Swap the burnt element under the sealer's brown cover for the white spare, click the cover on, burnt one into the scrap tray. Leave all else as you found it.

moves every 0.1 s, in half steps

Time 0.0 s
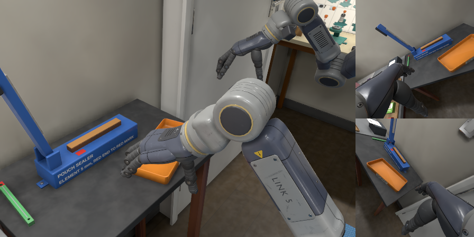C534 R554598449497600498402498521096t515488623i521606624m504606625r487607622l472604602e633599472 L503601350497600508591506459096t515512623i521394624m504394625r487393622l472396602e569610304

R502502500 L502502500
hold
Li501500500r500511501l500502501
Li502500500m501500500r500542494l502524507
Li502500500m502500500r502563467l506554496
Lr503551448l507561468
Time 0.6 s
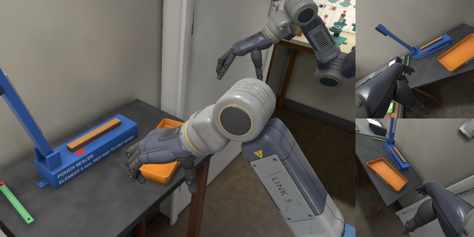C534 R554598449497600498402498521096t515488623i521606624m504606625r487607622l472604602e633599472 L503601350497600508591506459096t515512623i523395624m505394625r488437613l474423609e569610304

Ll505539455
Ll501511465
Ll500500486
Lr500499495l500499494
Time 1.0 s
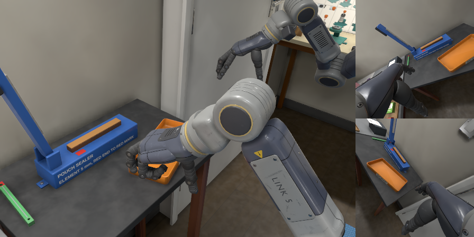C534 R554598449497600498402498521096t515488623i521606624m504606625r487607622l472604602e633599472 L503601350497600508591506459096t515512623i523394624m506394625r490461571l478462563e569610304

Ll501499496
Ri501500500r500489501l500498501
Ri502500500m501500500r500458494l502476507
Ri502500500m502500500r502437467l506446496
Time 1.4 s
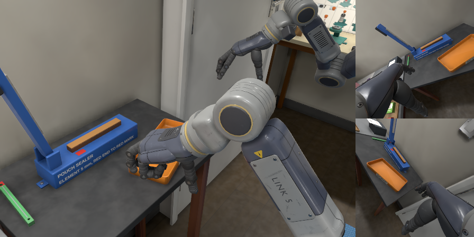C534 R554598449497600498402498521096t515488623i522605624m504606625r487590622l472598605e633599472 L503601350497600508591506459096t515512623i523394624m506394625r490460566l479461560e569610304

Rm502500500r503449447l507439468
Rr502477457l505461455
Rl501489465
Rr500500496l500500486
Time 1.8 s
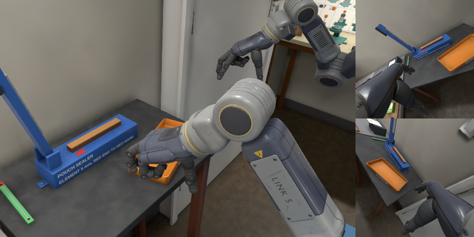C534 R554598449497600498402498521096t515488623i523606624m506606625r490540571l479538566e633599472 L503601350497600508591506459096t515512623i523394624m506394625r490460566l479461560e569610304

Rr500500498l500502495
Rr500500498l500501497 B503502496
Rr500500498 B512507487
Rr500500498l501500498 L500502498 B524513475
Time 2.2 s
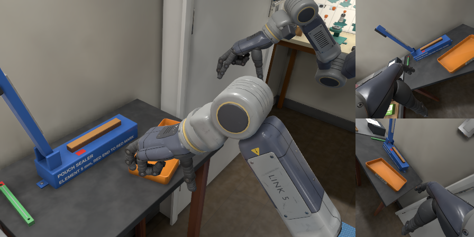C534 R554597450497600498403497523096t515488623i523606624m506606625r490540569l478539561e632599472 L501601352497600508590506457096t515512623i523394624m506394625r490460566l479461560e565610305

Rr500500498 B535518463
B544522454
Rr500501499 B549524449
Rr500501499 B551525447
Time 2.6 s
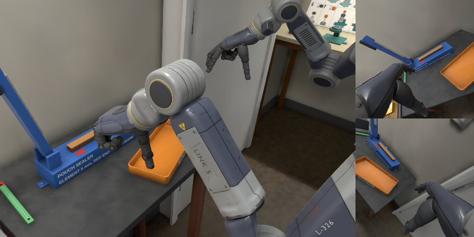C534 R545598460497600499407498536096t515488623i523606624m506606625r490540567l479539560e627599471 L480602370499600508584506445096t515512623i523394624m506394625r490460566l479461560e538610314

B549524448
R507496494 B545521452
B537518460
B527515471
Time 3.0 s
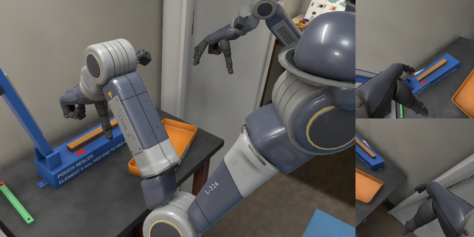C534 R536599473498600499413499549096t515488623i523606624m506606625r490540566l479539560e622599471 L458604394501600508575504434096t515512623i523394624m506394625r490460566l479461560e511611328

B516509482
hold
hold
hold
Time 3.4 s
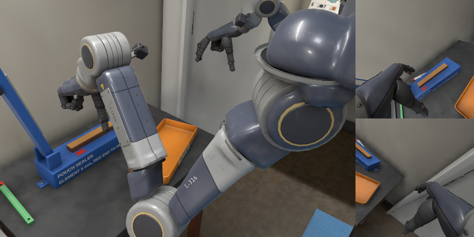C534 R539597475497600499415497552096t515488623i523606624m506606625r490540566l479539560e622600471 L458601398500600508572506431096t515512623i523394624m506394625r490460566l479461560e506611331

hold
hold
hold
hold
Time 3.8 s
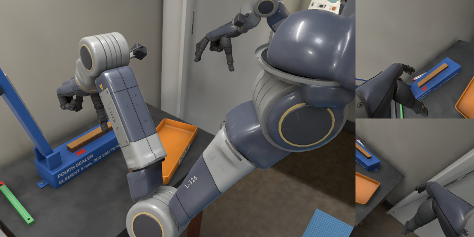C534 R538598475497600499414498552096t515488623i523606624m506606625r490540566l479539560e622600471 L457602398500600508573506431096t515512623i523394624m506394625r490460566l479461560e506611332

hold
R491504490t500505501i500491501m500494500 L506504492504496501500t500495501i500509501m500506500
R474508480500502500500t500512501i500485501m500488500 L509512487508492500500t500488501i500515501m500512500
R452512463t500511501i501486500m500488500 L514520480516486500500t500489501i501514500m500512500
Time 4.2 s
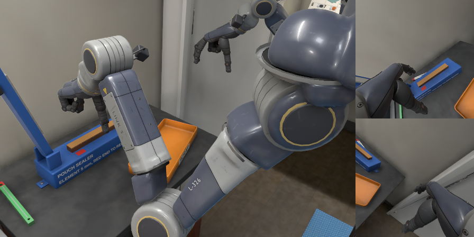C534 R535598473497600499415498552090t515493624i523596626m506600625r490540566l479539560e619599471 L458602397499599511574508434090t515507624i523404626m506400625r490460566l479461560e508613331

R434516450502502500500t500513500i501489500m500488500 L518526473522480499500t500487500i501511500m500512500
R424518443502504501500t500512500i500488500m500488500 L519530469527478500500t500488500i500512500m500512500
R420518442t500512500i500487500m500488500e412478501 L521530468527478500500t500488500i500513500m500512500
R420518442500502500500t500512500i500488500m500488500e411476497 L521530468527478500500t500488500i500512500m500512500
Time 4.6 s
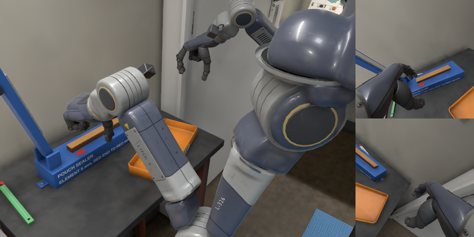C534 R518602462497600500416497554059t515509624i524580625m506585625r490540566l479539560e603597472 L462608392497595530584519449059t515491624i524420625m506416625r490460566l479461560e528623328

R420518442500504502500t500511500i500495500m500488500e411478489 L521532468527476500500t500489500i500512500m500512500
R420518442502504501500t500509500i500496500m500495500 L523534470527476500500t500490500i500507500m500512500
R422518441t500502500m500495500 L523532470527478500500t500491500i500505500m500510500
R422518441500502502500t500503500i500498500 L523532470527478500500t500492500i500503500m500505500
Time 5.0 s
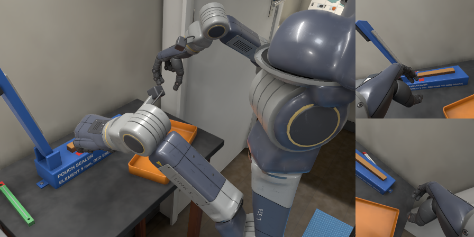C534 R500606449497600501417497556040t515520624i524573625m506575625r490540566l479539560e585593468 L465614386489587547591527470033t515479624i524431625m506430625r490460566l479461560e554626329

R422518441500504502500t500505499i500497499m500496499r500500499 L522532472525480500500t500497500m500503500
R420518444500504502500t500502500i500499500m500499500e422470460 L517524477518484500500t500501500i500501500
R420518444500504502500t500505499i500497500m500497499e425466457 L513516485512490499500t500495499i500504499m500504499r500500499l500500499
R422518443t500499500i500501500m500501500 L508510490506494499500t500498500i500501500m501500500r500500499l500501500
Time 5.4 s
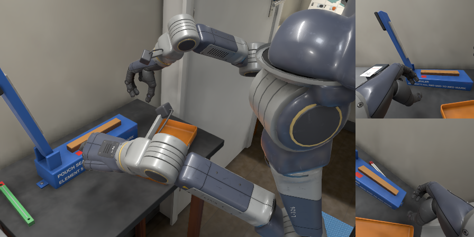C534 R481610437497600502419497559034t515523624i524571625m506571625r490540566l479539559e568588459 L468618382483580558594530486027t515475624i524433625m506434625r490460566l479461559e572623332

R422518441500502502500i500501500 Lt500495499i500502499m500502499l500500499
R422518443500504502500 Lt500501500i500498500m500499500r500500501l500500501
R423520445 Lt500501500
R427522446502502501500
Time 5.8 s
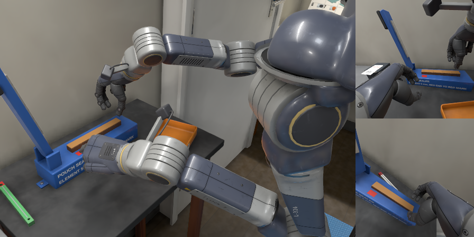C534 R462614424497600502420496560035t515522624i524572625m506572625r490540566l479539559e555582445 L468619382483580558595530487024t515473624i524434625m506434625r490460566l479461560e573623333

R439524453502504501500
R469528473
R494530493
R507522502
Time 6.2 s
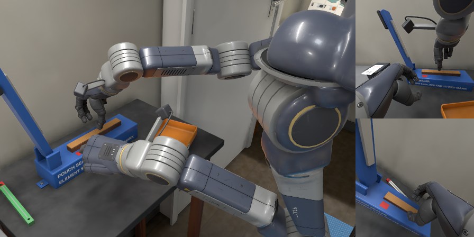C534 R453620418497600504422495562035t515522624i524572625m506572625r490540566l479539559e549579434 L468619382483580558595530487025t515473624i524433625m506434625r490460567l479461560e573623333

hold
hold
hold
hold
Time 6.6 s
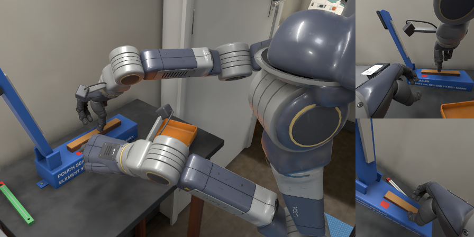C534 R453621418496600503422495562035t515522624i524572625m506572625r490540566l479539559e549580435 L468619382483580558595530487025t515473624i524433625m506434625r490460567l479461560e573623333

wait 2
R506500501
L505504497
R508500500 L507506496
hold
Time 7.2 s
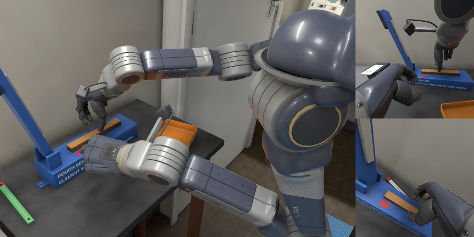C534 R453621418496600503421495562035t515522624i524572625m506572625r490540566l479539559e550580435 L468619382483580558595530487025t515473624i524433625m506434625r490460567l479461560e573623333

hold
hold
R505512505e492486492
R504524507500500498500
R504530507
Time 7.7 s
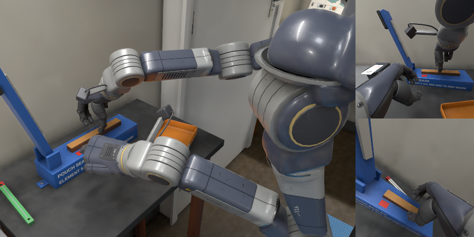C534 R453624419497600503422496562035t515522624i524572625m506572625r490540566l479539559e550580435 L469619382483580558595530487025t515473624i524433625m506434625r490460567l479461560e574623333

R506532501
R506526501
R508520498 L505502497
hold
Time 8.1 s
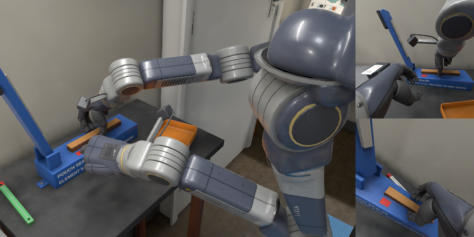C534 R453629419497600503422496562035t515522624i524572625m506572625r490540566l479539559e550582434 L469619382483580558595530487025t515473624i524433625m506434625r490460567l479461560e574623333

R508506500
R506506501
Rt500498501
Rt500502501i500497500m500497500
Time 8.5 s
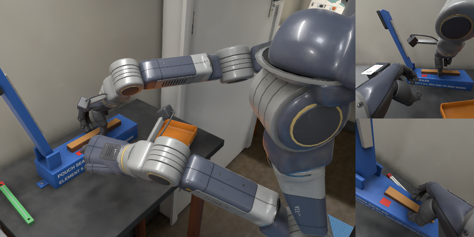C534 R453629419497600503421496562035t515522624i524572625m506572625r490540566l479539559e550582434 L469619382483580558595530487025t515473624i524433625m506434625r490460567l479461560e574623333

R508504500t500503500i500496500m500496500
R509502502t500504500i500496500m500496500
Rt500505500i500496500m500496500
Ri500496500m500496500
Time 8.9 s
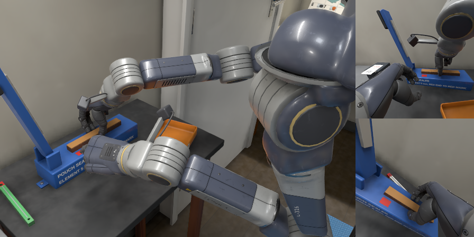C534 R453629419497600503421496562028t515525624i524567625m506568625r490540566l479539559e550582435 L469619382483580558595530487025t515473624i524433625m506434625r490460567l479461560e574623333

Rt500504500i500496500m500496500
Rt500505500i500496500m500496500
Rt500505500i500496500m500496500
Rt500500499i500496500m500496500
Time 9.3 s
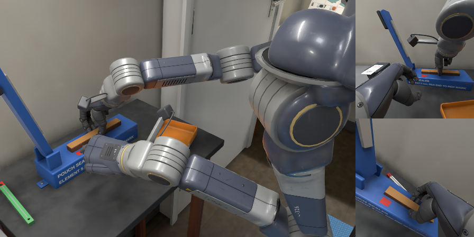C534 R453629419497600503421496562021t515527625i524562625m506563625r490540566l479539559e550582435 L469619382483580558595530487025t515473624i524433625m506434625r490460567l479461560e574623333

Rt500500499i500496500m500496500
Rt500504499i499500500m501500500
R508502500t501516496i499496498m500497498r500500499l500500499
Rt502527492i498491496m500492496r500500497l500500497
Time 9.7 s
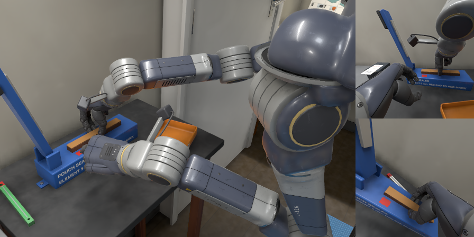C534 R453629419497600503421496562018t515528624i523561625m506561625r490540566l479539559e550582435 L469619382483580558595530487025t515473624i524433625m506434625r490460567l479461560e574623333

R506498501t503532488i498486495m499487494
R507494502t503530489r500500497l501500497
R505490503t503529489r500500497l501501498
R505486503l501501498
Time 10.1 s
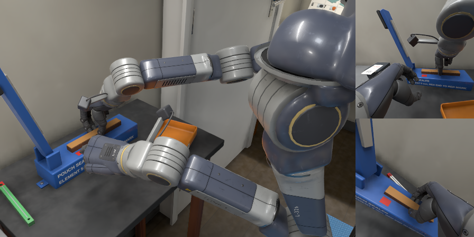C534 R453629419498600503421496562016t515530624i523560625m506561625r490540562l479540556e550582435 L468619382483580558595530487025t515473624i524433625m506434625r490460567l479461560e574623333

R506484501r500500497l500500498
R506486501
R506490499r500501497l500500498
R506492499
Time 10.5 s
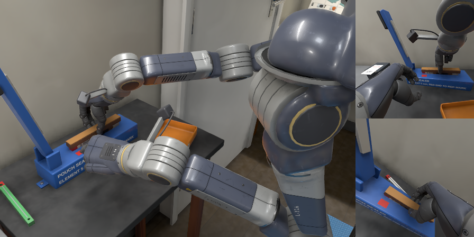C534 R453626420497600503422496562016t515530624i524560625m506561625r490540559l479540553e550581435 L469619382483580558595530487025t515473624i524433625m506434625r490460567l479461560e574623333

R508490498
R508488498r500501498l500501499
R506484501
R506482501
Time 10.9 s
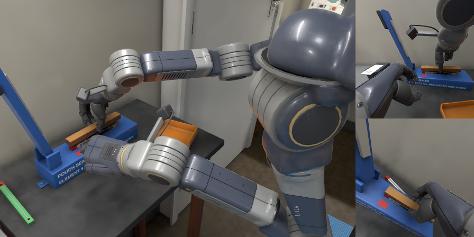C534 R453623420497600503422496562016t515530624i524560625m506561625r490541557l478541552e550580435 L469619382483580558595530487025t515473624i524433625m506434625r490460567l479461560e574623333

Rr499501499l500501499
R506496499
hold
hold
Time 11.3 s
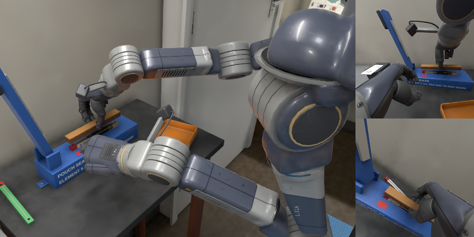C534 R453622420497600503422496562016t515530624i524560625m506561625r490542556l478542551e550579436 L469619382483580558595530487025t515473624i524433625m506434625r490460567l479461560e574623333

R519498503499500504500t503526490i498488495m499489495r500501500
R538496511496502509500t502522492i499490496m499491496
R561496522495504514500t502519494i499492497m500492497
R581494529494506518500t502517495i499493498m500493497e559546566 L504502499500502500500
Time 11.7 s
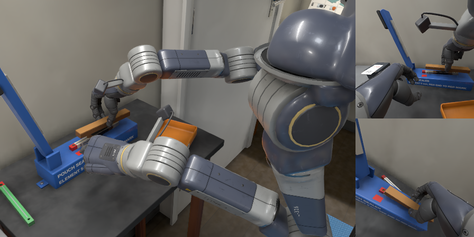C534 R462621423488599500424491564016t515530624i524561625m506561625r490543556l478542551e556586443 L469619382483580558595530487025t515473624i524433625m506434625r490460567l479461560e574623333

R594492532491508523500t501515496m500493497e574552566 L499502506496504501500
R599490533491508523500t501514496 L491502513490506500500
R598490531493508522500t501513496i499493498m499494497 L480500526482512500500
R598492531493508522500i499494498 L468498537475518500500
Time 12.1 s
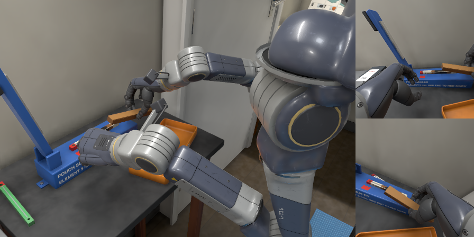C534 R483618430470595495430482569017t515529624i524561625m506561625r490543556l478542551e576600455 L465619387487585550593528477025t515473624i524433625m506434625r490460567l479461560e564625331

R598494531491508523500t501512497e607554517 L463498544471520501500
R598494531491508523500m500495498e614552505 L462498546469520501500
R598496531493508522500e620550485 L464498546471518499500
R595498528493506520500e624554453 L465498544473518498500
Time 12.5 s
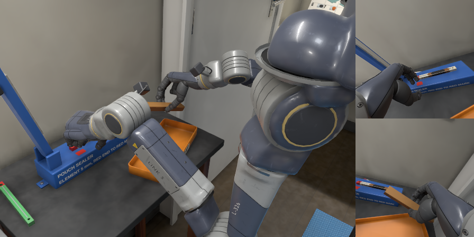C534 R503615438453588491439475575017t515529624i524561625m506561625r490543556l478542551e604613454 L456619396493595531589520458025t515473624i524433625m506434625r490460567l479461560e537625329

R586500522494506516500t501512497i499495498e610544438 L470498536476518502500
R572502517497506513500e588516466 L475500531480514501500
R564502517497504513500e575486512 L477502530480514501500
R556504519497504511500e561476530 L472500536478516501500
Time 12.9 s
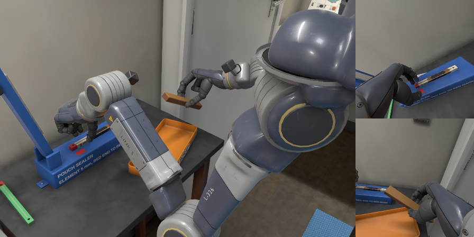C534 R516613442442581490445471578017t515529624i523561625m506561625r490543556l478542551e628619445 L450619404496599514583512445025t515473624i524433625m506434625r490460567l479461560e519619331

R545506514498504507500e545480522 L469500541475516500500
R528506505e516490508 L479508530482512500500
R514506499500500500500e494502501 L493520512492506500500
L500518500498502500500
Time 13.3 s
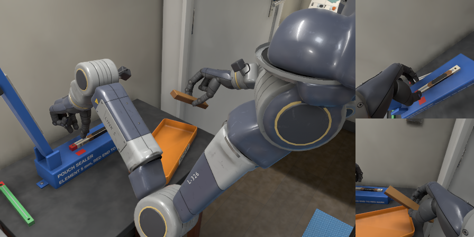C534 R520613443440579490447470580017t515529624i523561625m506561625r490543556l478542551e637615448 L445621409497600503578504438025t515473624i524433625m506434625r490460567l479461560e509613335

hold
hold
hold
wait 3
R507506494
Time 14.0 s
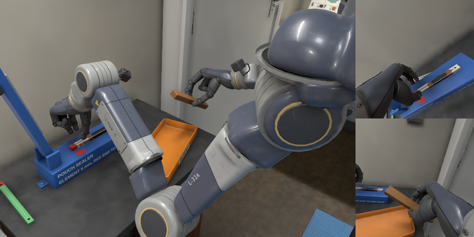C534 R520613443440579490447470580017t515529624i523561625m506561625r490543556l478542551e636615447 L445622409496600503578505438025t515473624i524433625m506434625r490460567l479461560e509613335

L501500498
hold
hold
L505516497
L505532497t500497500i500503500m500503500
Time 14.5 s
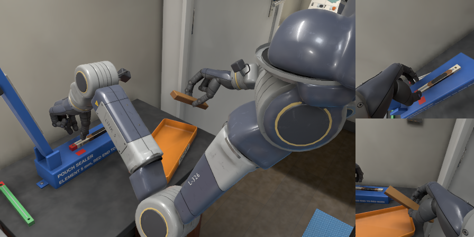C534 R520613443440579490447471580017t515529624i523561625m506561625r490543556l478542551e636615447 L445623409496600503578505438025t515473624i524433625m506434625r490460567l479461560e510614335

L505534497t500496500m500504500
L503528497i500503500m500504500
L504516499t500497500i500503500m500504500
Lt500497500i500503500m500504500
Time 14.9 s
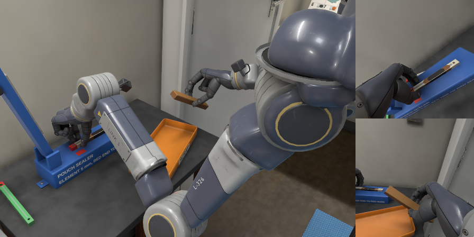C534 R520613443440579490447471580017t515529624i523561625m506561625r490543556l478542551e636615447 L445628409496600503578505438017t515469624i524437625m506438625r490460567l479461560e513616334

L504502499t500497500i500504500m500504500
Lt500497500i500504500m500504500
L503504497t500497500i500504500m501500500
L503508497t500501500i500504500m500499500
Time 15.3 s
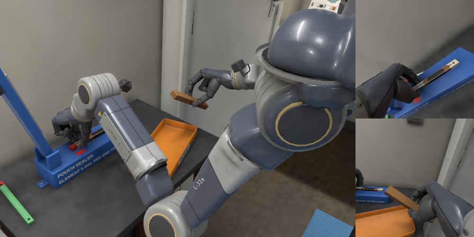C534 R520613443440579490447471580017t515529624i523561625m506561625r490543556l478542551e636615447 L445629409496600503578505438011t515467624i524441625m506441625r490460567l479461560e513616334

L503510497t500499499i499500500m500502499r500500499
L503510497t500494498i499501499m499505498r500500498l500500498
Lt501489497i499503498m500506498r500500497
Lt501489497i499505498r500500497l501500497
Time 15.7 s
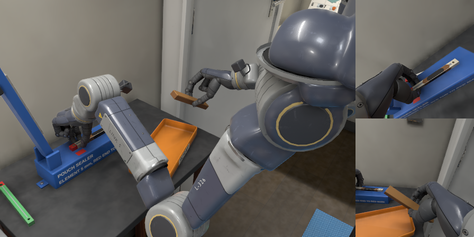C534 R520613443440579490447470580017t515529624i523561625m506561625r490543556l478542551e636615447 L445629409496600503578505438010t515466624i523441625m506442625r490460565l479461559e513616334

Lr500500497
Lm499506498r500500497l501499497
Lt501487496i499506498m499507497r500500497
L501506498505500495500t502478492i499510497m499511495r500500497l500500498
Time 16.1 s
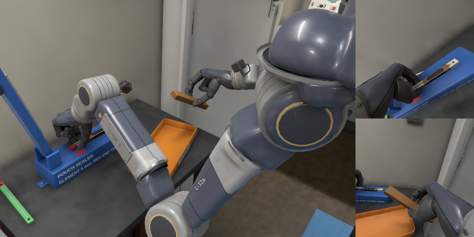C534 R520613443440579490447470580017t515529624i523561625m506561625r490543556l478542551e636615447 L445629409497600504578505438009t515466624i523442625m506442625r490460561l479460555e513616334

L501504496510500491500t503472488i498513495m499514493r500500497l500500498
L501502494512498491500t504472488l500500498
L499498494510498491500t504472488i498513495m499514493r500499498l500499498
L501494494l500499498
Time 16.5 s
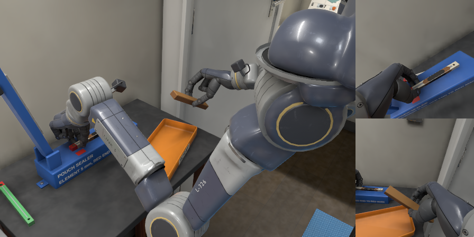C534 R520613443440579490447471580017t515529624i523561625m506561625r490543556l478542551e636615447 L445629409504599511579504439008t515465624i524442625m505442625r491459558l479460553e514616333

L501490494r499499498
L501486496499500502500
L504482499497500505500
Rt500511497i500495499 L504480499497500505500m501515492r500498499l500499499
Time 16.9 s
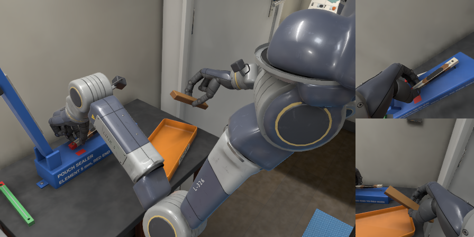C534 R520613443440579490447471580017t515529624i523561625m506561625r490543556l478542551e636615447 L445627408502599510579505439008t515465624i524442625m505442625r490459556l478459551e513616333

L504478499
L506478499
L504478499501502498500e464476511
Le467478508
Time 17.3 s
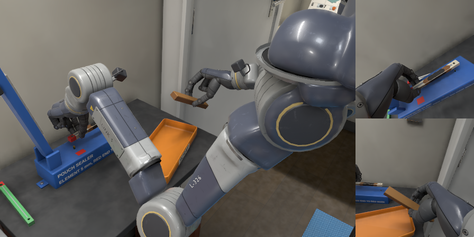C534 R520613443440579490447470580017t514529624i524561625m506561625r490543556l478542551e636615447 L445621408502599510579505438008t516465624i524442625m508443625r490457556l478458551e510614334

L503498497
hold
hold
hold
L520502499500498500500
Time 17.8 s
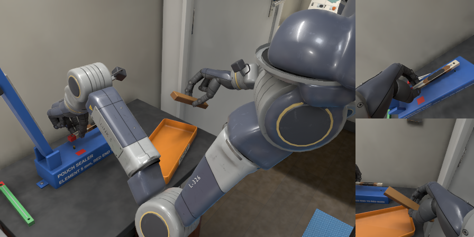C534 R520613443440579490447471580017t514529624i524561625m506561625r490543556l478542551e636615447 L446621408502599510579505439008t516465624i524442625m508443625r490457556l478458551e509614333

L541506498498494500500
L570510499498490500500
L595512499498488499500
L607512500496486499500
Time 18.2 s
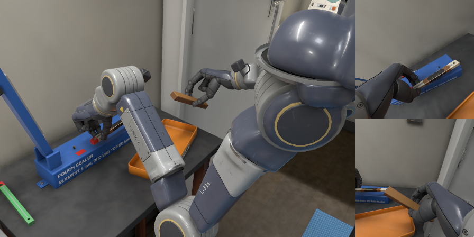C534 R520613443440579490447471580017t514529624i524561625m506561625r490543556l478542551e636615447 L462623408501600509584504445008t516465624i524442625m508443625r490457556l478458551e518619333

L609514500496486499500
L611516499496486499500
L609518500496486499500
L603530501496486499500
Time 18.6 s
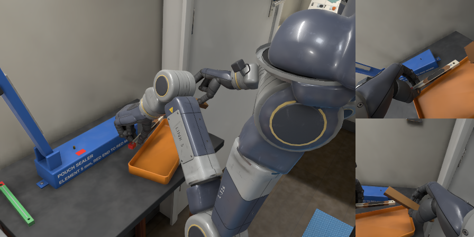C534 R520613443440579490447471580017t514529624i524561625m506561625r490543556l478542551e636615447 L486626409501600506589502455008t516465624i524442625m508443625r490457556l478458551e532624333

L593546500494486499500
L561558497496486499500
L530562497498490499500
L512550497498496499500
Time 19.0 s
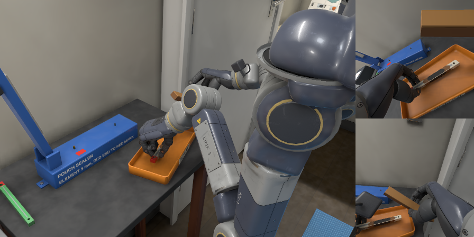C534 R520613443440579490447471580017t514529624i524561625m506561625r490543556l478542551e636615447 L497638409501600503593500463008t516465624i524442625m508443625r490457556l478458551e544626330

Rt502511498 L503534497t502478491i498510496m498511494
L501518498t500492498i499503499m499504499
L501508498500500502500t500501500i500499500m500499500
L501504498t500502500i500498500m500498500
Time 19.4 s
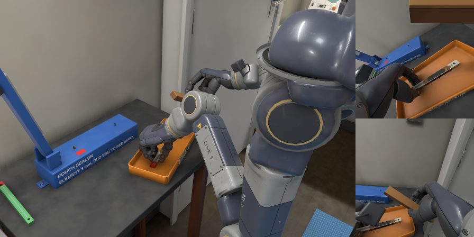C534 R520613443440579490447471580017t515529625i524561625m506561625r490543556l478542551e636615447 L496641409500600503593501464011t516467624i524441625m508441625r490457556l478458551e547626329

Lt500503500i500497500m501497500
Lt500503500i500496500m501496500
Lt500504500i500496500m499495500r500502504l500502504
Li500497500r500501504l500501503
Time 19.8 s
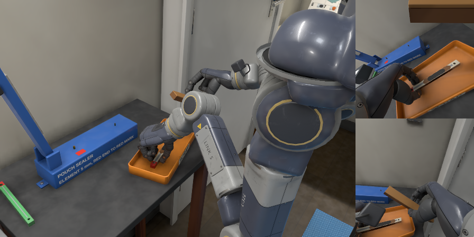C534 R520613443440579490447471580017t515529625i524561625m506561625r490543556l478542551e636615447 L496641409500600503593501464020t516471624i525437625m508436625r490458558l478459553e547626329

Lt499502500i499498500r500502507l501502506
Lm499499500
Lr500500504l500500503
L503504495r500500502l500500502
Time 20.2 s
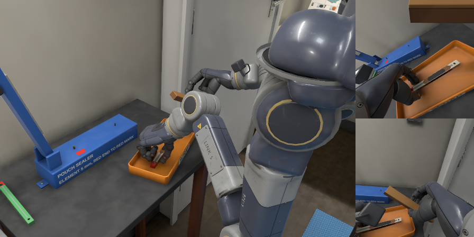C534 R520613443440579490447471580017t515529625i524561625m506561625r490543556l478542551e636615447 L496641409500600503593501464022t515472624i524435625m507435625r490459564l478460557e547626329

Lr500500502l500500502
hold
L503504497r500500501
Lr500500501
hold
L503496497
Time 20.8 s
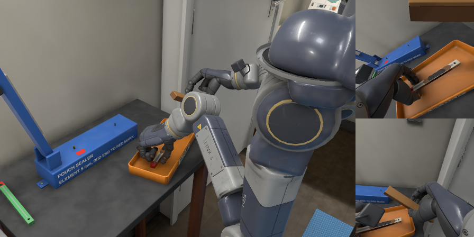C534 R520613443440579490447471580017t515529625i524561625m506561625r490543556l478542551e636615447 L496641408500600503593501464022t515472624i524435625m507435625r490460566l478460559e548626328

L503482497
L498460499500504500500
L488438501498512499500e400484537
L466434504497516497500
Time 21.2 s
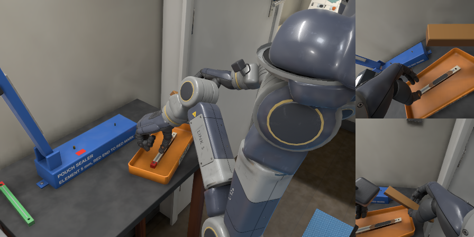C534 R520613443440579489447470580017t515529625i524561625m506561625r490543556l478542551e636615447 L494630409501600502591500458022t515472624i524435625m507435625r490460566l478460559e539625332

L434448510497518497500
L417466514497520497500t500495500i500504500m500505500
L409476516498520499500
L407484517498520499500i500504500m500505500
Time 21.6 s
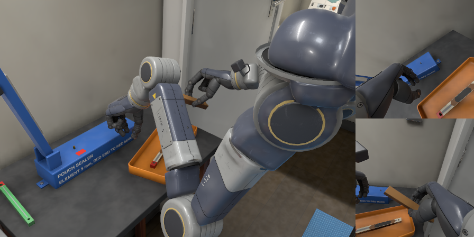C534 R520613443440579490447471580017t515529625i524561625m506561625r490543556l478542551e636615447 L475623413504600499584496446014t515468624i524439625m507439625r490460566l478460559e520619338

L407490517497520497500t500496500i500504500m500505500
L409498516497520497500t500496500i500504500m500505500
L409506516498520499500t500496500i500504500m500505500
L409514516498520499500t500496500i500504500m500505500
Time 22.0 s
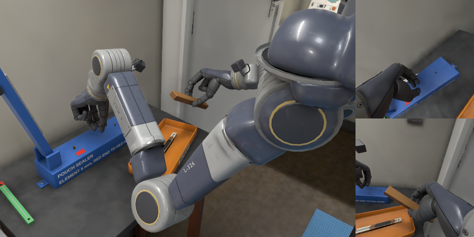C534 R520613443440579490447470580017t515529625i524561625m506561625r490543556l478542551e636615447 L454623417506600495574492433005t515464624i524443625m507445625r490460566l478460559e507611341

L409522516498520499500t500496500i500504500m500505500
L414528517498520499500t500496500i500505500m500504500
L419532516500518498500t500496500i500505500
L443534510500514500500t500499500i500501500
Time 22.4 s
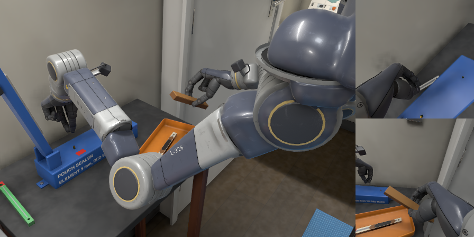C534 R520613443440579490447471580017t515529625i524561625m506561625r490543556l478542551e637615447 L434628421508599492563489424000t515460625i524448626m507449626r490460566l478460559e497601345

L474534502t500491497i499504498m499505497r500500499
L498528499t502481492i498509496m499510495r500500497l501500498
Lt503471486i496514494m498514492
Lt502479491i497509496m499510495r500500497l501499497
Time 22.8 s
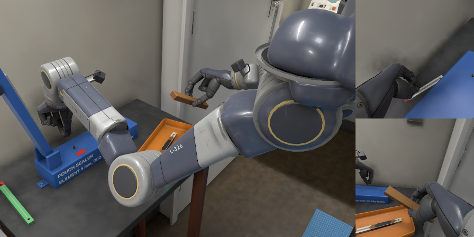C534 R520613443440579490447470580017t515529625i524561625m506561625r490543556l478542551e637615447 L432632422507599492562490422000t515456623i522449625m507451624r490460563l479460557e496600346

Lt501489495i499505498m498505497r500500497
Lt500498499i501501500m498500500r500500497l500500498
Lt500500499i501500500m498499500r500500497l500500498
Lm499499500r500500497l500500498
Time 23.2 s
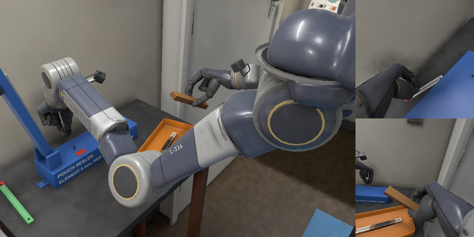C534 R520613443440579490447471580017t515529625i524561625m506561625r490543556l478542551e637615447 L432632422507599492562490423000t516458623i524448625m506450625r490460560l479460554e496601346

Lr500499499
hold
Lm500501500l500500501
Lt501498500r499500501
L504500499i499501500m501501500
hold
L503498497500502500500t501497499i499502499
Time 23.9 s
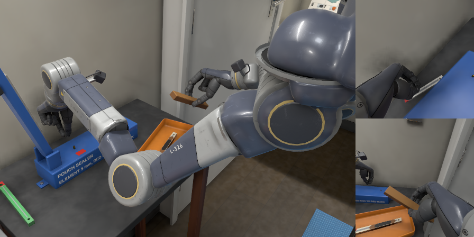C534 R520613443440579490447471580017t515529625i524561625m506561625r490543556l478542551e637615447 L432632422507599492562490423000t516458624i524448626m506450625r490459560l478460555e496601346

hold
Rt500512496 L503500497m500501499
L506502499
L506510499e484476520
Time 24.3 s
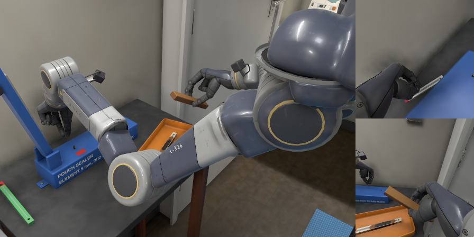C534 R520613443440579490447471580017t515529624i524561625m506561625r490543556l478542551e637615447 L432632422507599492562490422000t516458623i523448625m506450625r490459560l478460555e496600346

L504520499
L503528497498500500500
Rt501511497 L505534497
L505528497
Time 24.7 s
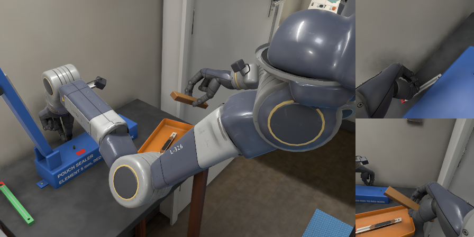C534 R520613443440579490447471580017t514529624i524561625m506561625r490543556l478542551e636615447 L432638422507599491562489422000t516458623i523448625m506450625r490459560l478460555e497601346

L505518497
L502508500503500503500
L500502502505500505500
L499500504508500506500m500501500
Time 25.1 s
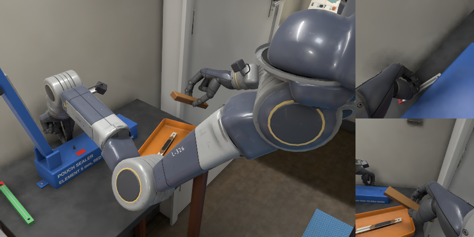C534 R520613443440579490447471580017t514529624i524561625m506561625r490543556l478542551e636615447 L432640423505600493562492422000t516458623i523448625m506450624r490459560l478460555e498603345

L496500507510500508500
L494500508510502508500
L496500507510502508500
L499500504508500506500
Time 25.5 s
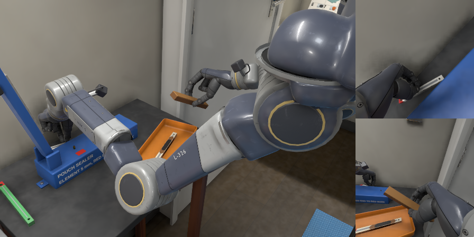C534 R520613443440579490447471580017t515529624i524561625m506561625r490543556l478542551e636615447 L429640425499600501562501421000t516458623i523448625m506450625r490459560l478460555e500604344

L500498502505500505500
L502494501
L504488499
L503480497t500502500i500498500m500497500r500500502l501500501
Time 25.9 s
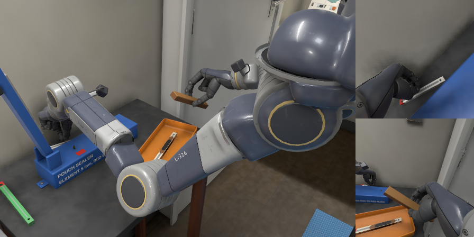C534 R520613443440579490447471580017t515529624i524561625m506561625r490543556l478542551e636615447 L429639426497600503562504422000t516458623i523448625m506450625r490459560l478460555e500605344

L505478497t500510501i501490501m500489501r500500504l501501503
Rt502511497i499494498 L509484494t500515501i501489501m500483502r500501505
L510492489i500488500m500486500l500501503
Lr500500502
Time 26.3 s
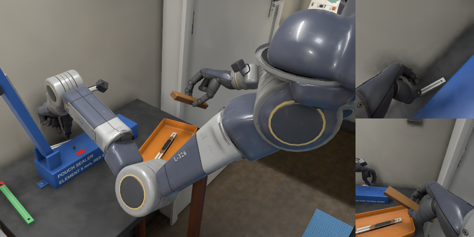C534 R520613443440579490447471580017t515529624i524561625m506561625r490543556l478542551e636615447 L429635425497600503562504422019t516470624i524437626m506435626r490460565l479461558e500605344

Lm500498499l500500502
Lt499501500
hold
hold
hold
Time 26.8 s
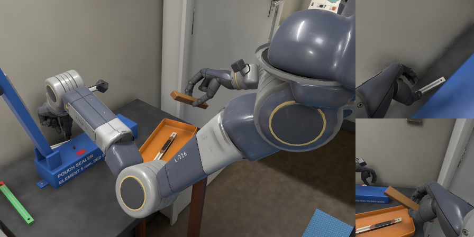C534 R520613443440579490447471580017t515529624i524561625m506561625r490543556l478542551e636615447 L429635425497600503562504422025t515473624i524433625m506434625r490460566l479461560e500605344

L501504494500504500500m500499500
L497510488500508500500
L497524488500508500500m500498501
L500536490t500496500i500504500m500503500
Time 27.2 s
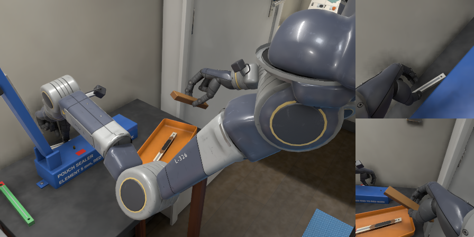C534 R520613443440579490447470580017t515529624i524561625m506561625r490543556l478542551e636615447 L428638424497600503558505419025t515473624i524433625m506433625r490460566l479461560e500605343

L502532493500502500500t500495500i500505500m500505500
L503522497t500495500i500505500
L505512497t500496500i500505500m500505500
Lt500496500i500505500m500505500
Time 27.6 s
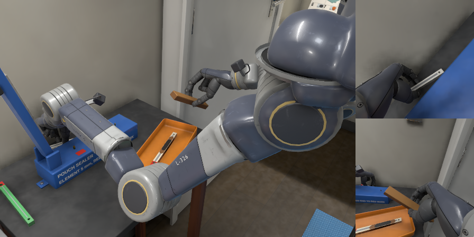C534 R520613443440579490447471580017t515529624i524561625m506561625r490543556l478542551e636615447 L428642423497600504558505419013t515468624i524440625m506440625r490460566l479461560e501606343

Lt500496500i500505500m500505500
Lt499500500m500501500
Lt500493497i499503498m500503498r500500499l500500499
Lt501485494i499506497m500506496r500500497l501500497
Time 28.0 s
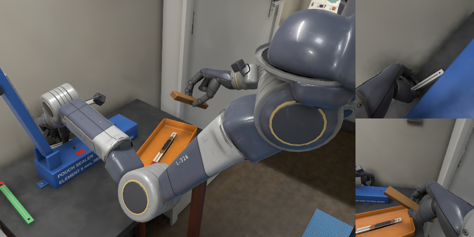C534 R520613443440579490447471580017t515529624i524561625m506561625r490543556l478542551e636615447 L428642423497600504558505419010t515467624i524442625m506442625r490460565l478461559e501606342

Lt502479492i498508496m499509495
Li498509497m499508496r500500497l501499497
R505504495 L506496499r500500497l501500498
R496506484500502500500 L506482499t502482494l500500498
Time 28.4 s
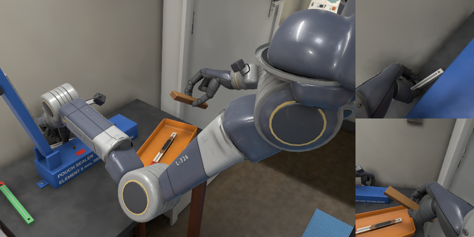C534 R520613443440579490447471580017t515529624i524561625m506561625r490543556l478542551e636615447 L428642423497600503558504419009t515465624i523442625m506442625r490460562l479460556e501606342

R485510473500504502500 L504466499r500500497l500500498
R477510465502506501500 L505456497500496500500
R473510459502508500500e434536440 L511450495500490498500r500499497l500499498
R475512457500508500500e438532431 L513446495500488500500
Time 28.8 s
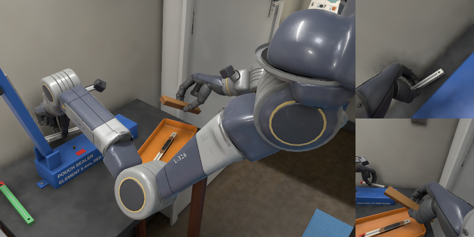C534 R513614435439579493451470582017t515529624i524561625m506561625r490543556l478542551e626621439 L429632423497600503562504422009t515465624i523442625m506442625r490459559l478460553e499605343

R478516460501508498500e444524442 L517452494500488500500
R483520463501506498500e450516455 L527468491500488500500r500499498l500499498
R483516465500506500500e454506480 L535480491500488500500e494492508
R480510468500506502500 L539486490500490500500
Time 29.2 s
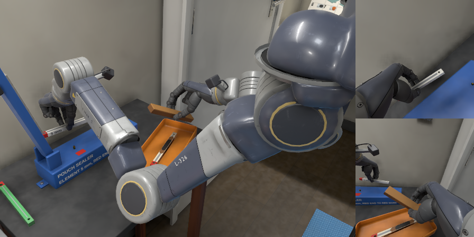C534 R507616428440580496456471585017t515529624i524561625m506561625r490543556l478542551e617625426 L434625421496600504569505428009t515465624i523442625m506442625r490458556l478458551e500606342

R475504467499504504500 L539486490500490500500r500499499
R469504465501506504500 L547488490500488500500
R456510449500508502500 L570494485498484499500
R449510436500510502500 L582502482498484499500
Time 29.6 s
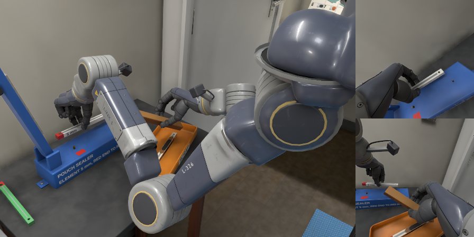C534 R497618420439579500462470587017t515529624i524561625m506561625r490543556l478542551e602622436 L447623419496600503577505436009t515465624i523442625m506442625r490458556l478458551e506610340

R459508442500508500500 L558514486500490500500
R476504461500504500500 L527522493500496500500
R491504480 L510516498
hold
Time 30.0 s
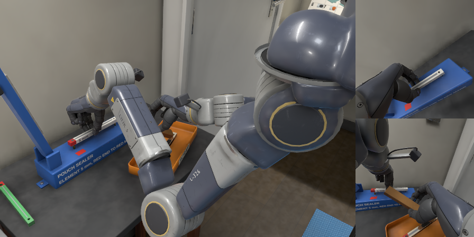C534 R492618413439579502465470589017t515529624i524561625m506561625r490543556l478542551e588618435 L452626417496600503579505439009t515465624i523442625m506442625r490458556l478458551e511615339

hold
hold
R503502497502500500500
hold
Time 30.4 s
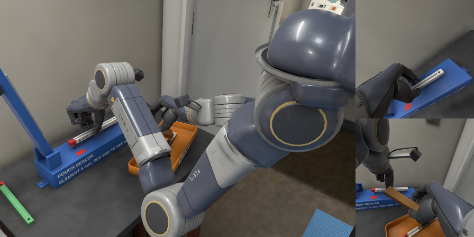C534 R492618413439579503465470589017t515529624i524561625m506561625r490543556l478542551e588618435 L452626417496600503579505439009t515465624i523442625m506442625r490458556l478458551e511615339

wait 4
R504502499 L506500499
hold
hold
hold
L505502497501500498500
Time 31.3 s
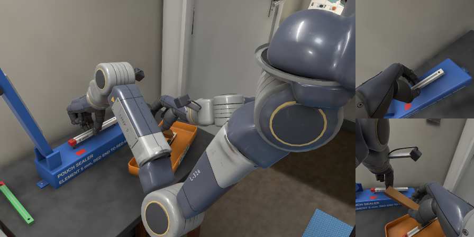C534 R492618413439579503465470589017t515529624i524561625m506561625r490543556l478542551e588618435 L452626417497600503579505439009t515465624i523442625m506442625r490458556l478458551e511615339

L505504497503502495500
L506508499
L504510499
L504510499
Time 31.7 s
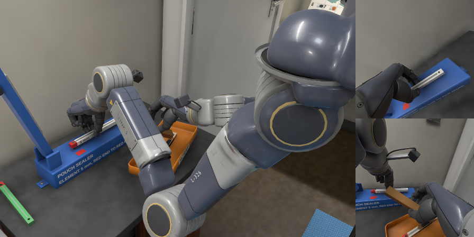C534 R492619413439579503465470589017t515529624i524561625m506561625r490543556l478542551e588618435 L452627417499600504578504438009t515465624i523442625m506442625r490458556l478458551e512615338

L506506501
L504504501
L502504500
L501504498
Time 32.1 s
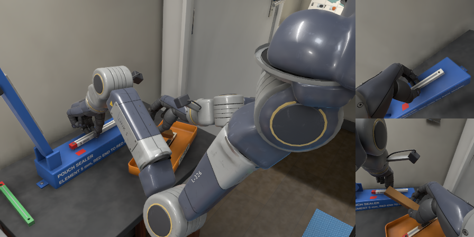C534 R492619413439579503465470589017t515529624i524561625m506561625r490543556l478542551e588618435 L452628417499600504578504438009t515465624i523442625m506442625r490458556l478458551e512615338

L503502495
L507502496
hold
L506506499500500500500
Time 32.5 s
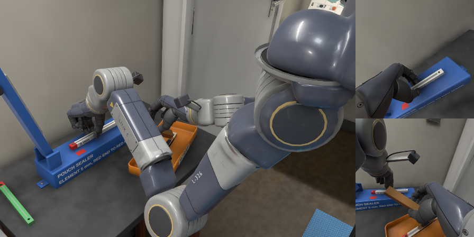C534 R492619413439579503465470589017t515529624i524561625m506561625r490543556l478542551e588618435 L452628417499600504579504438008t515465624i523442625m506441625r490458556l478458551e513616338

L504510499
L504510499
L504508499
R504502499
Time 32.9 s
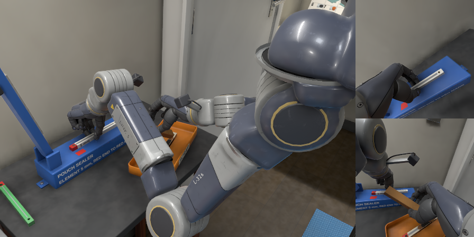C534 R492618413439579503465470588017t515529624i524561625m506561625r490543556l478542551e588618435 L452629417498600505579504438008t515465624i523442625m506442624r490458556l478458551e514616338

hold
hold
L504504499t501487496i499508497m500506498
L504502499t500495499i500503499m500502499
Lt500501500i500499500m500499500
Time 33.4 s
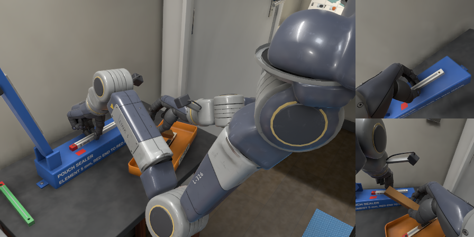C534 R492619413439579503465470589017t515529624i524561625m506561625r490543556l478542551e588618435 L452629417499600504579504438010t515466624i524442625m506441625r490458556l478458551e513616338

L506500499t500502500i500497500m500498500
L506488499t500503500i500497500m500497500
L505472495504498501500t500504500i500496500m500496500
L509458477515492501500t500505500i500494500m500495500r500500503l500501504
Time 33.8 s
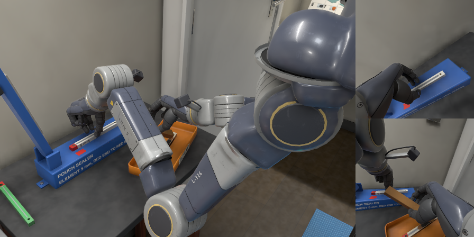C534 R492619413439579503465470589017t515529624i524561625m506561625r490543556l478542551e588618435 L453625417498600507580506440018t515470624i523437625m506437625r490458556l478458551e513616338

L516458457523488501500r500501504l500501503
L524470430527486500500m500497500r500502507l501502506
L527486409529484499500r500500504l500501503
L523494402531484499500r500500504l500500503
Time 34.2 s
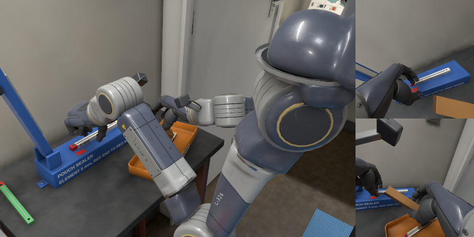C534 R492618413439579503465470588017t515529624i524561625m506561625r490543556l478542551e588618435 L457619401496596528586517452024t515472624i523433625m506433625r490459562l478460557e526622331

R502502500 L515494404531484501500r500500502l500500502
R492502502501498496500e478484518 L504494406529484501500t500501500r500500502
R478502503503494489500 L494494409529486499500r500500502
R460502506505488480500 L483494414529486499500l501500501
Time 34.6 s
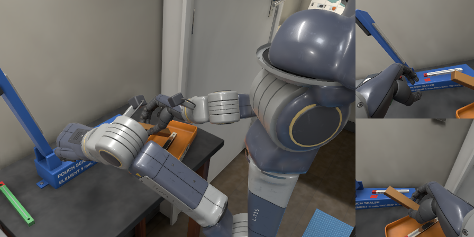C534 R489619414444583502460471587017t515529624i524561625m506561625r490543556l478542551e585616437 L456616381492587549591527468025t514473624i523433625m506433625r490459565l478461559e546626329

R444504508506482474500 L476494419527486500500r500501501
R436502510505480470500 L477494440520490499500
R436502510507480469500 L485496463514494499500
R436502510507480469500 L494500483506496499500
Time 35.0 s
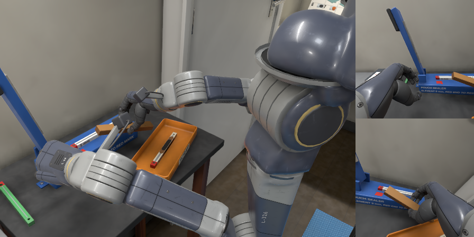C534 R474620416464593499442478578017t515529624i524561625m506561625r490543556l478542551e572606439 L451615370488579560593530478025t514473624i523433625m506433625r490460566l479461559e548626329

R436504510507480469500
R436504510507480469500 L504500499
R436504510507480469500
R438502509507480469500
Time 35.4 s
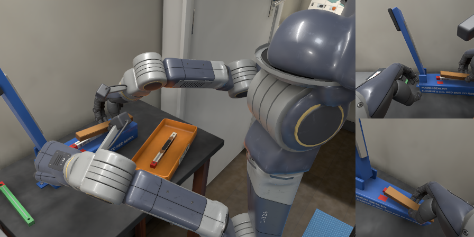C534 R460621418488599501427491567017t515529624i524561625m506561625r490543556l478542551e558593437 L451615370488580559593530479025t514473624i523433625m506433625r490460566l479461559e548626329

R446504507506482474500
R468514506504488483500
R493522504
R504516501502498500500
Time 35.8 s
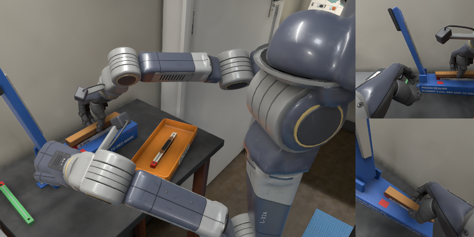C534 R453624419500600502421498562017t515529624i524561625m506561625r490543556l478542551e550584431 L451615370488580559593530479025t514473624i523433625m506433625r490460566l479461559e548626329

R506508501
R506502501
L503502497
hold
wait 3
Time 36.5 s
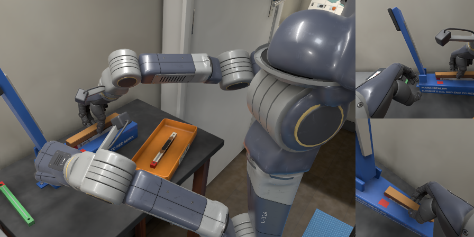C534 R453625419499600503421498561017t515529624i524561625m506561625r490543556l478542551e550584431 L451615370488580559593530479025t514473624i523433625m506433625r490460566l479461559e548626329

hold
R506498501
hold
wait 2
R508500500499502502500
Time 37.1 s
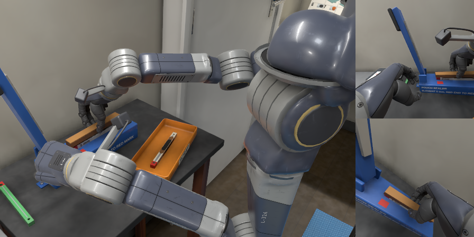C534 R453624419499600503421498562017t515529624i524561625m506561625r490543556l478542551e550584431 L451615370488580559593530479025t514473624i523433625m506433625r490460566l479461559e548626329

R509502502499504502500
R509506502
R506508501
R506512501
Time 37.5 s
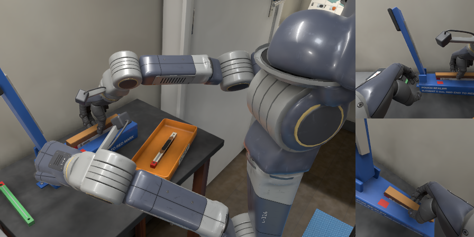C534 R453626420498600502422498563017t515529624i524561625m506561625r490543556l478542551e551585431 L451615370488580559593530479025t514473624i523433625m506433625r490460566l479461559e548626329

R506514501
R508514500
R508512500
hold
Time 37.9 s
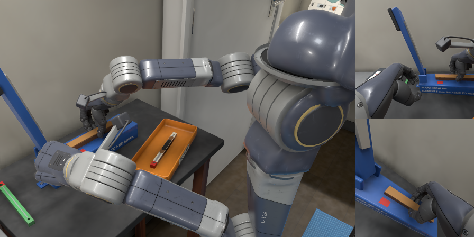C534 R453629420498600502422498563017t515529624i524561625m506561625r490543556l478542551e551586431 L451615370488580559593530479025t514473624i523433625m506433625r490460566l479461559e548626329

R506502501
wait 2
Rt500508498i499495498m500496498
Rt500503500i500498500m500499500
Rt500499500i500501500m500501500
Rt500498500i500502500m500503500
Rt500497500i500504500m500504500
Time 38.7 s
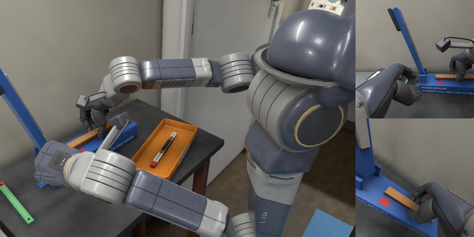C534 R453629420498600502422498563021t515526625i524562625m506563625r490543556l478542551e551586431 L451615370488580559593530479025t514473624i523433625m506433625r490460566l479461559e548626329

hold
Ri500504500m500503500r500500501l500500501
Rt500501500m500502500r500498504l501498503
Rr500499503l501497504
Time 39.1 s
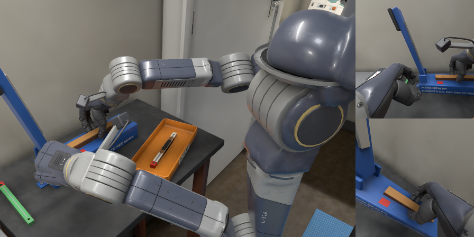C534 R453629420498600502422498563027t515525625i524566625m506567625r490542558l478541553e551586431 L451615370488580559593530479025t514473624i523433625m506433625r490460566l479461559e548626329

R508490498500500502500i500501500r500498506l500499503e487478497
R507480496500498502500m500501500r500500504l500500502
R506474499500498502500r500500504l500500502
R506476499t500505499i500497500m500497500r500500504l501499504
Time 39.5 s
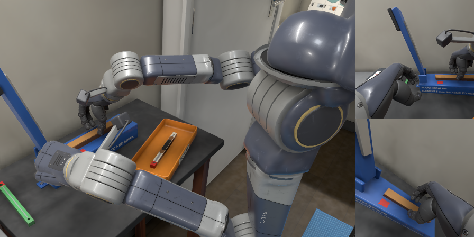C534 R453625419497600502422496562027t515526625i524567625m506567625r490541563l478540556e551585432 L451615370488580559593530479025t514473624i523433625m506433625r490460566l479461559e548626329

Rt500506499i500496500m500496500r500499503l501499504
R508500498t500505500i500496500
R508506498t500503500i499496500m500496500
R506506501t500503500i500496500m500496500
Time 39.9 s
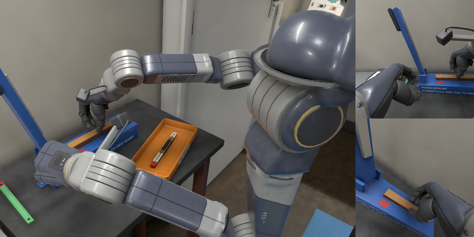C534 R453624419497600502422496562015t515532624i524562625m506562625r490540566l479539560e551584432 L451615370488580559593530479025t514473624i523433625m506433625r490460566l479461559e548626329

R506506501t500504500i500496500m500496500
R506506501i500496500m500496500
R506508499t500503500i500495500m500496500
R506510499t500504500i500495500m500496500
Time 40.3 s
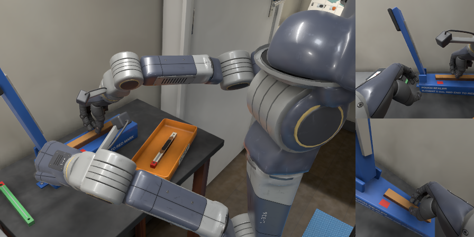C534 R453625419497600502422496562007t515535624i524557625m506557625r490540566l479539560e551585432 L451615370488580559593530479025t514473624i523433625m506433625r490460566l479461559e548626329

R508514500t500504500i500495500m500496500
R508518500t500505500i500498500m500496500
R508522500t500506500i499500500m500496501
R508526500t500507499m500496500
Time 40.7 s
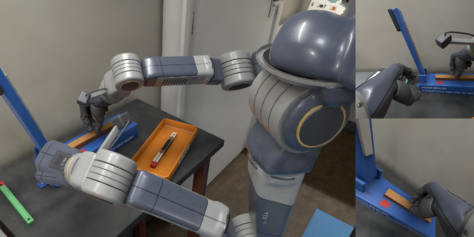C534 R453626419496600503422495562003t514536626i524556626m506554625r490540566l479539560e551585432 L451615370488580559593530479025t514473624i523433625m506433625r490460566l479461559e548626329

R509532502500500498500t501504499i499497499m500501500
R509536502t501510497i499494499m500498499r500500499l500500499
R509540502t502514496i499491498m500496499r500500497l500500497
R509544504t502516495i499491497m500495498l501500497
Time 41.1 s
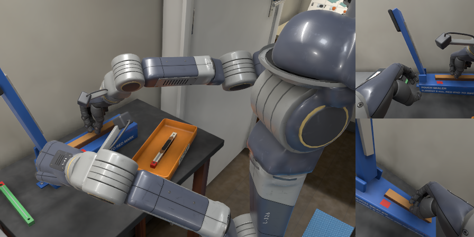C534 R453626419495600503422495562001t514537625i524555627m506551624r490540564l479539558e551585431 L452614370488580559593530479025t514473624i523433625m506433625r490460566l479461559e548626329

Rr500500497
Rt502515495r500500497l501501497
R507544502
Rr500500497
R507540502r500501497l500500498
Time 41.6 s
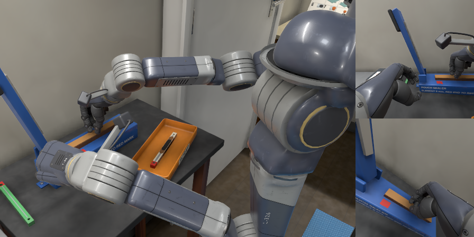C534 R453626419495600502422495562000t514537625i524556626m506549623r490540560l479540554e551585431 L452615370488580559593530479025t514473624i523433625m506433625r490460566l479461559e548626329

R507524502
R507502502
R507486502500500500500t501509497i499495498m500504501r500500501l500500501
R509470502501502504500t501498499i499505499m500512502r500499504
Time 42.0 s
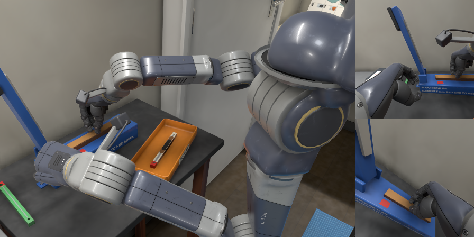C534 R453625419497600502422497563000t515537625i525555626m506549623r490541559l479540553e551585432 L450615370488580559593530479025t514473624i523433625m506433625r490460566l479461559e548627329

R518452500498508515500t500490500i500508499m500517503l500499505
R534454496494514526500t500485501i500513501
R550472494495518530500r500500502
R564490490495520528500r500500502l500500502e539542525
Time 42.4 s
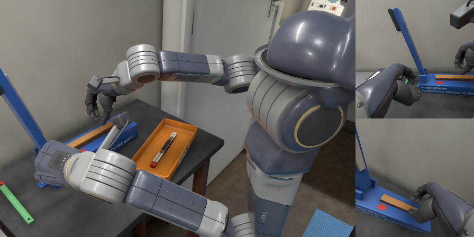C534 R458616418480598500430486570023t515528625i524565626m506566626r490540563l478539558e556591437 L451615370488580559593530479025t514473624i523433625m506433625r490460566l479461559e548626329

R575502488493520529500i500502500r500500502e549550523
R583510488493520529500r500500502e558558517
R587514487495520528500l501500501e562558509
R587514485495520528500r500501501
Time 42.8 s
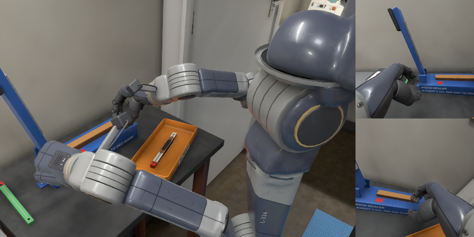C534 R475616416458591499446476581025t515527624i524567626m506566626r490540565l479539559e570604440 L451615370488580559593530479025t514473624i523433625m506433625r490460566l479461559e548626329

R583516486495518528500
R577516487494518526500
R559512489495514520500
R539508490497508513500
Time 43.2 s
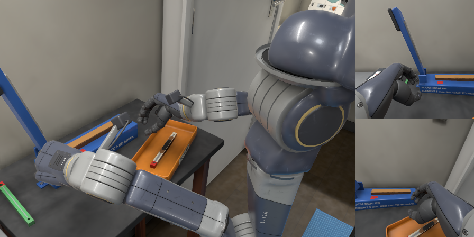C534 R490618413441581501463472588025t515527624i524567626m506566626r490540566l479539560e584615437 L451615370488580559593530479025t514473624i523433625m506433625r490460566l479461559e548626329

R519506495499504506500
R508504498
R504502499502500500500
hold
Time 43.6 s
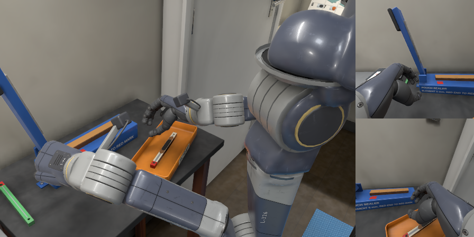C534 R492618413439579502465471589025t515527624i524567626m506566626r490541566l479539560e587617436 L451615370488580559593530479025t514473624i523433625m506433625r490460566l479461559e548626329

hold
hold
hold
hold
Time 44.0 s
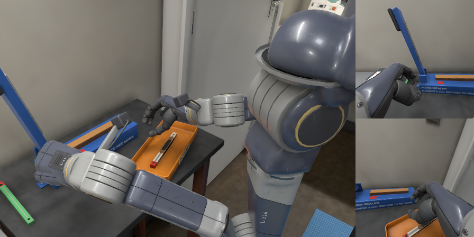C534 R492618413439579502465470589025t515527624i524567626m506566626r490541566l479539560e587617436 L451615370488580559593530479025t514473624i523433625m506433625r490460566l479461559e548626329

hold
hold
hold
hold
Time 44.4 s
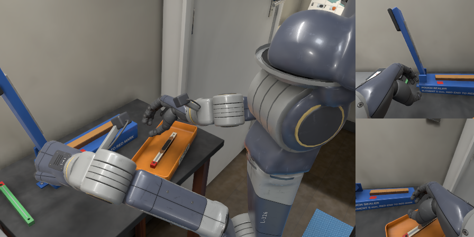C534 R492618413439579502465470589025t515527624i524567626m506566626r490541566l479539560e587617436 L451615370488580559593530479025t514473624i523433625m506433625r490460566l479461559e548626329

done
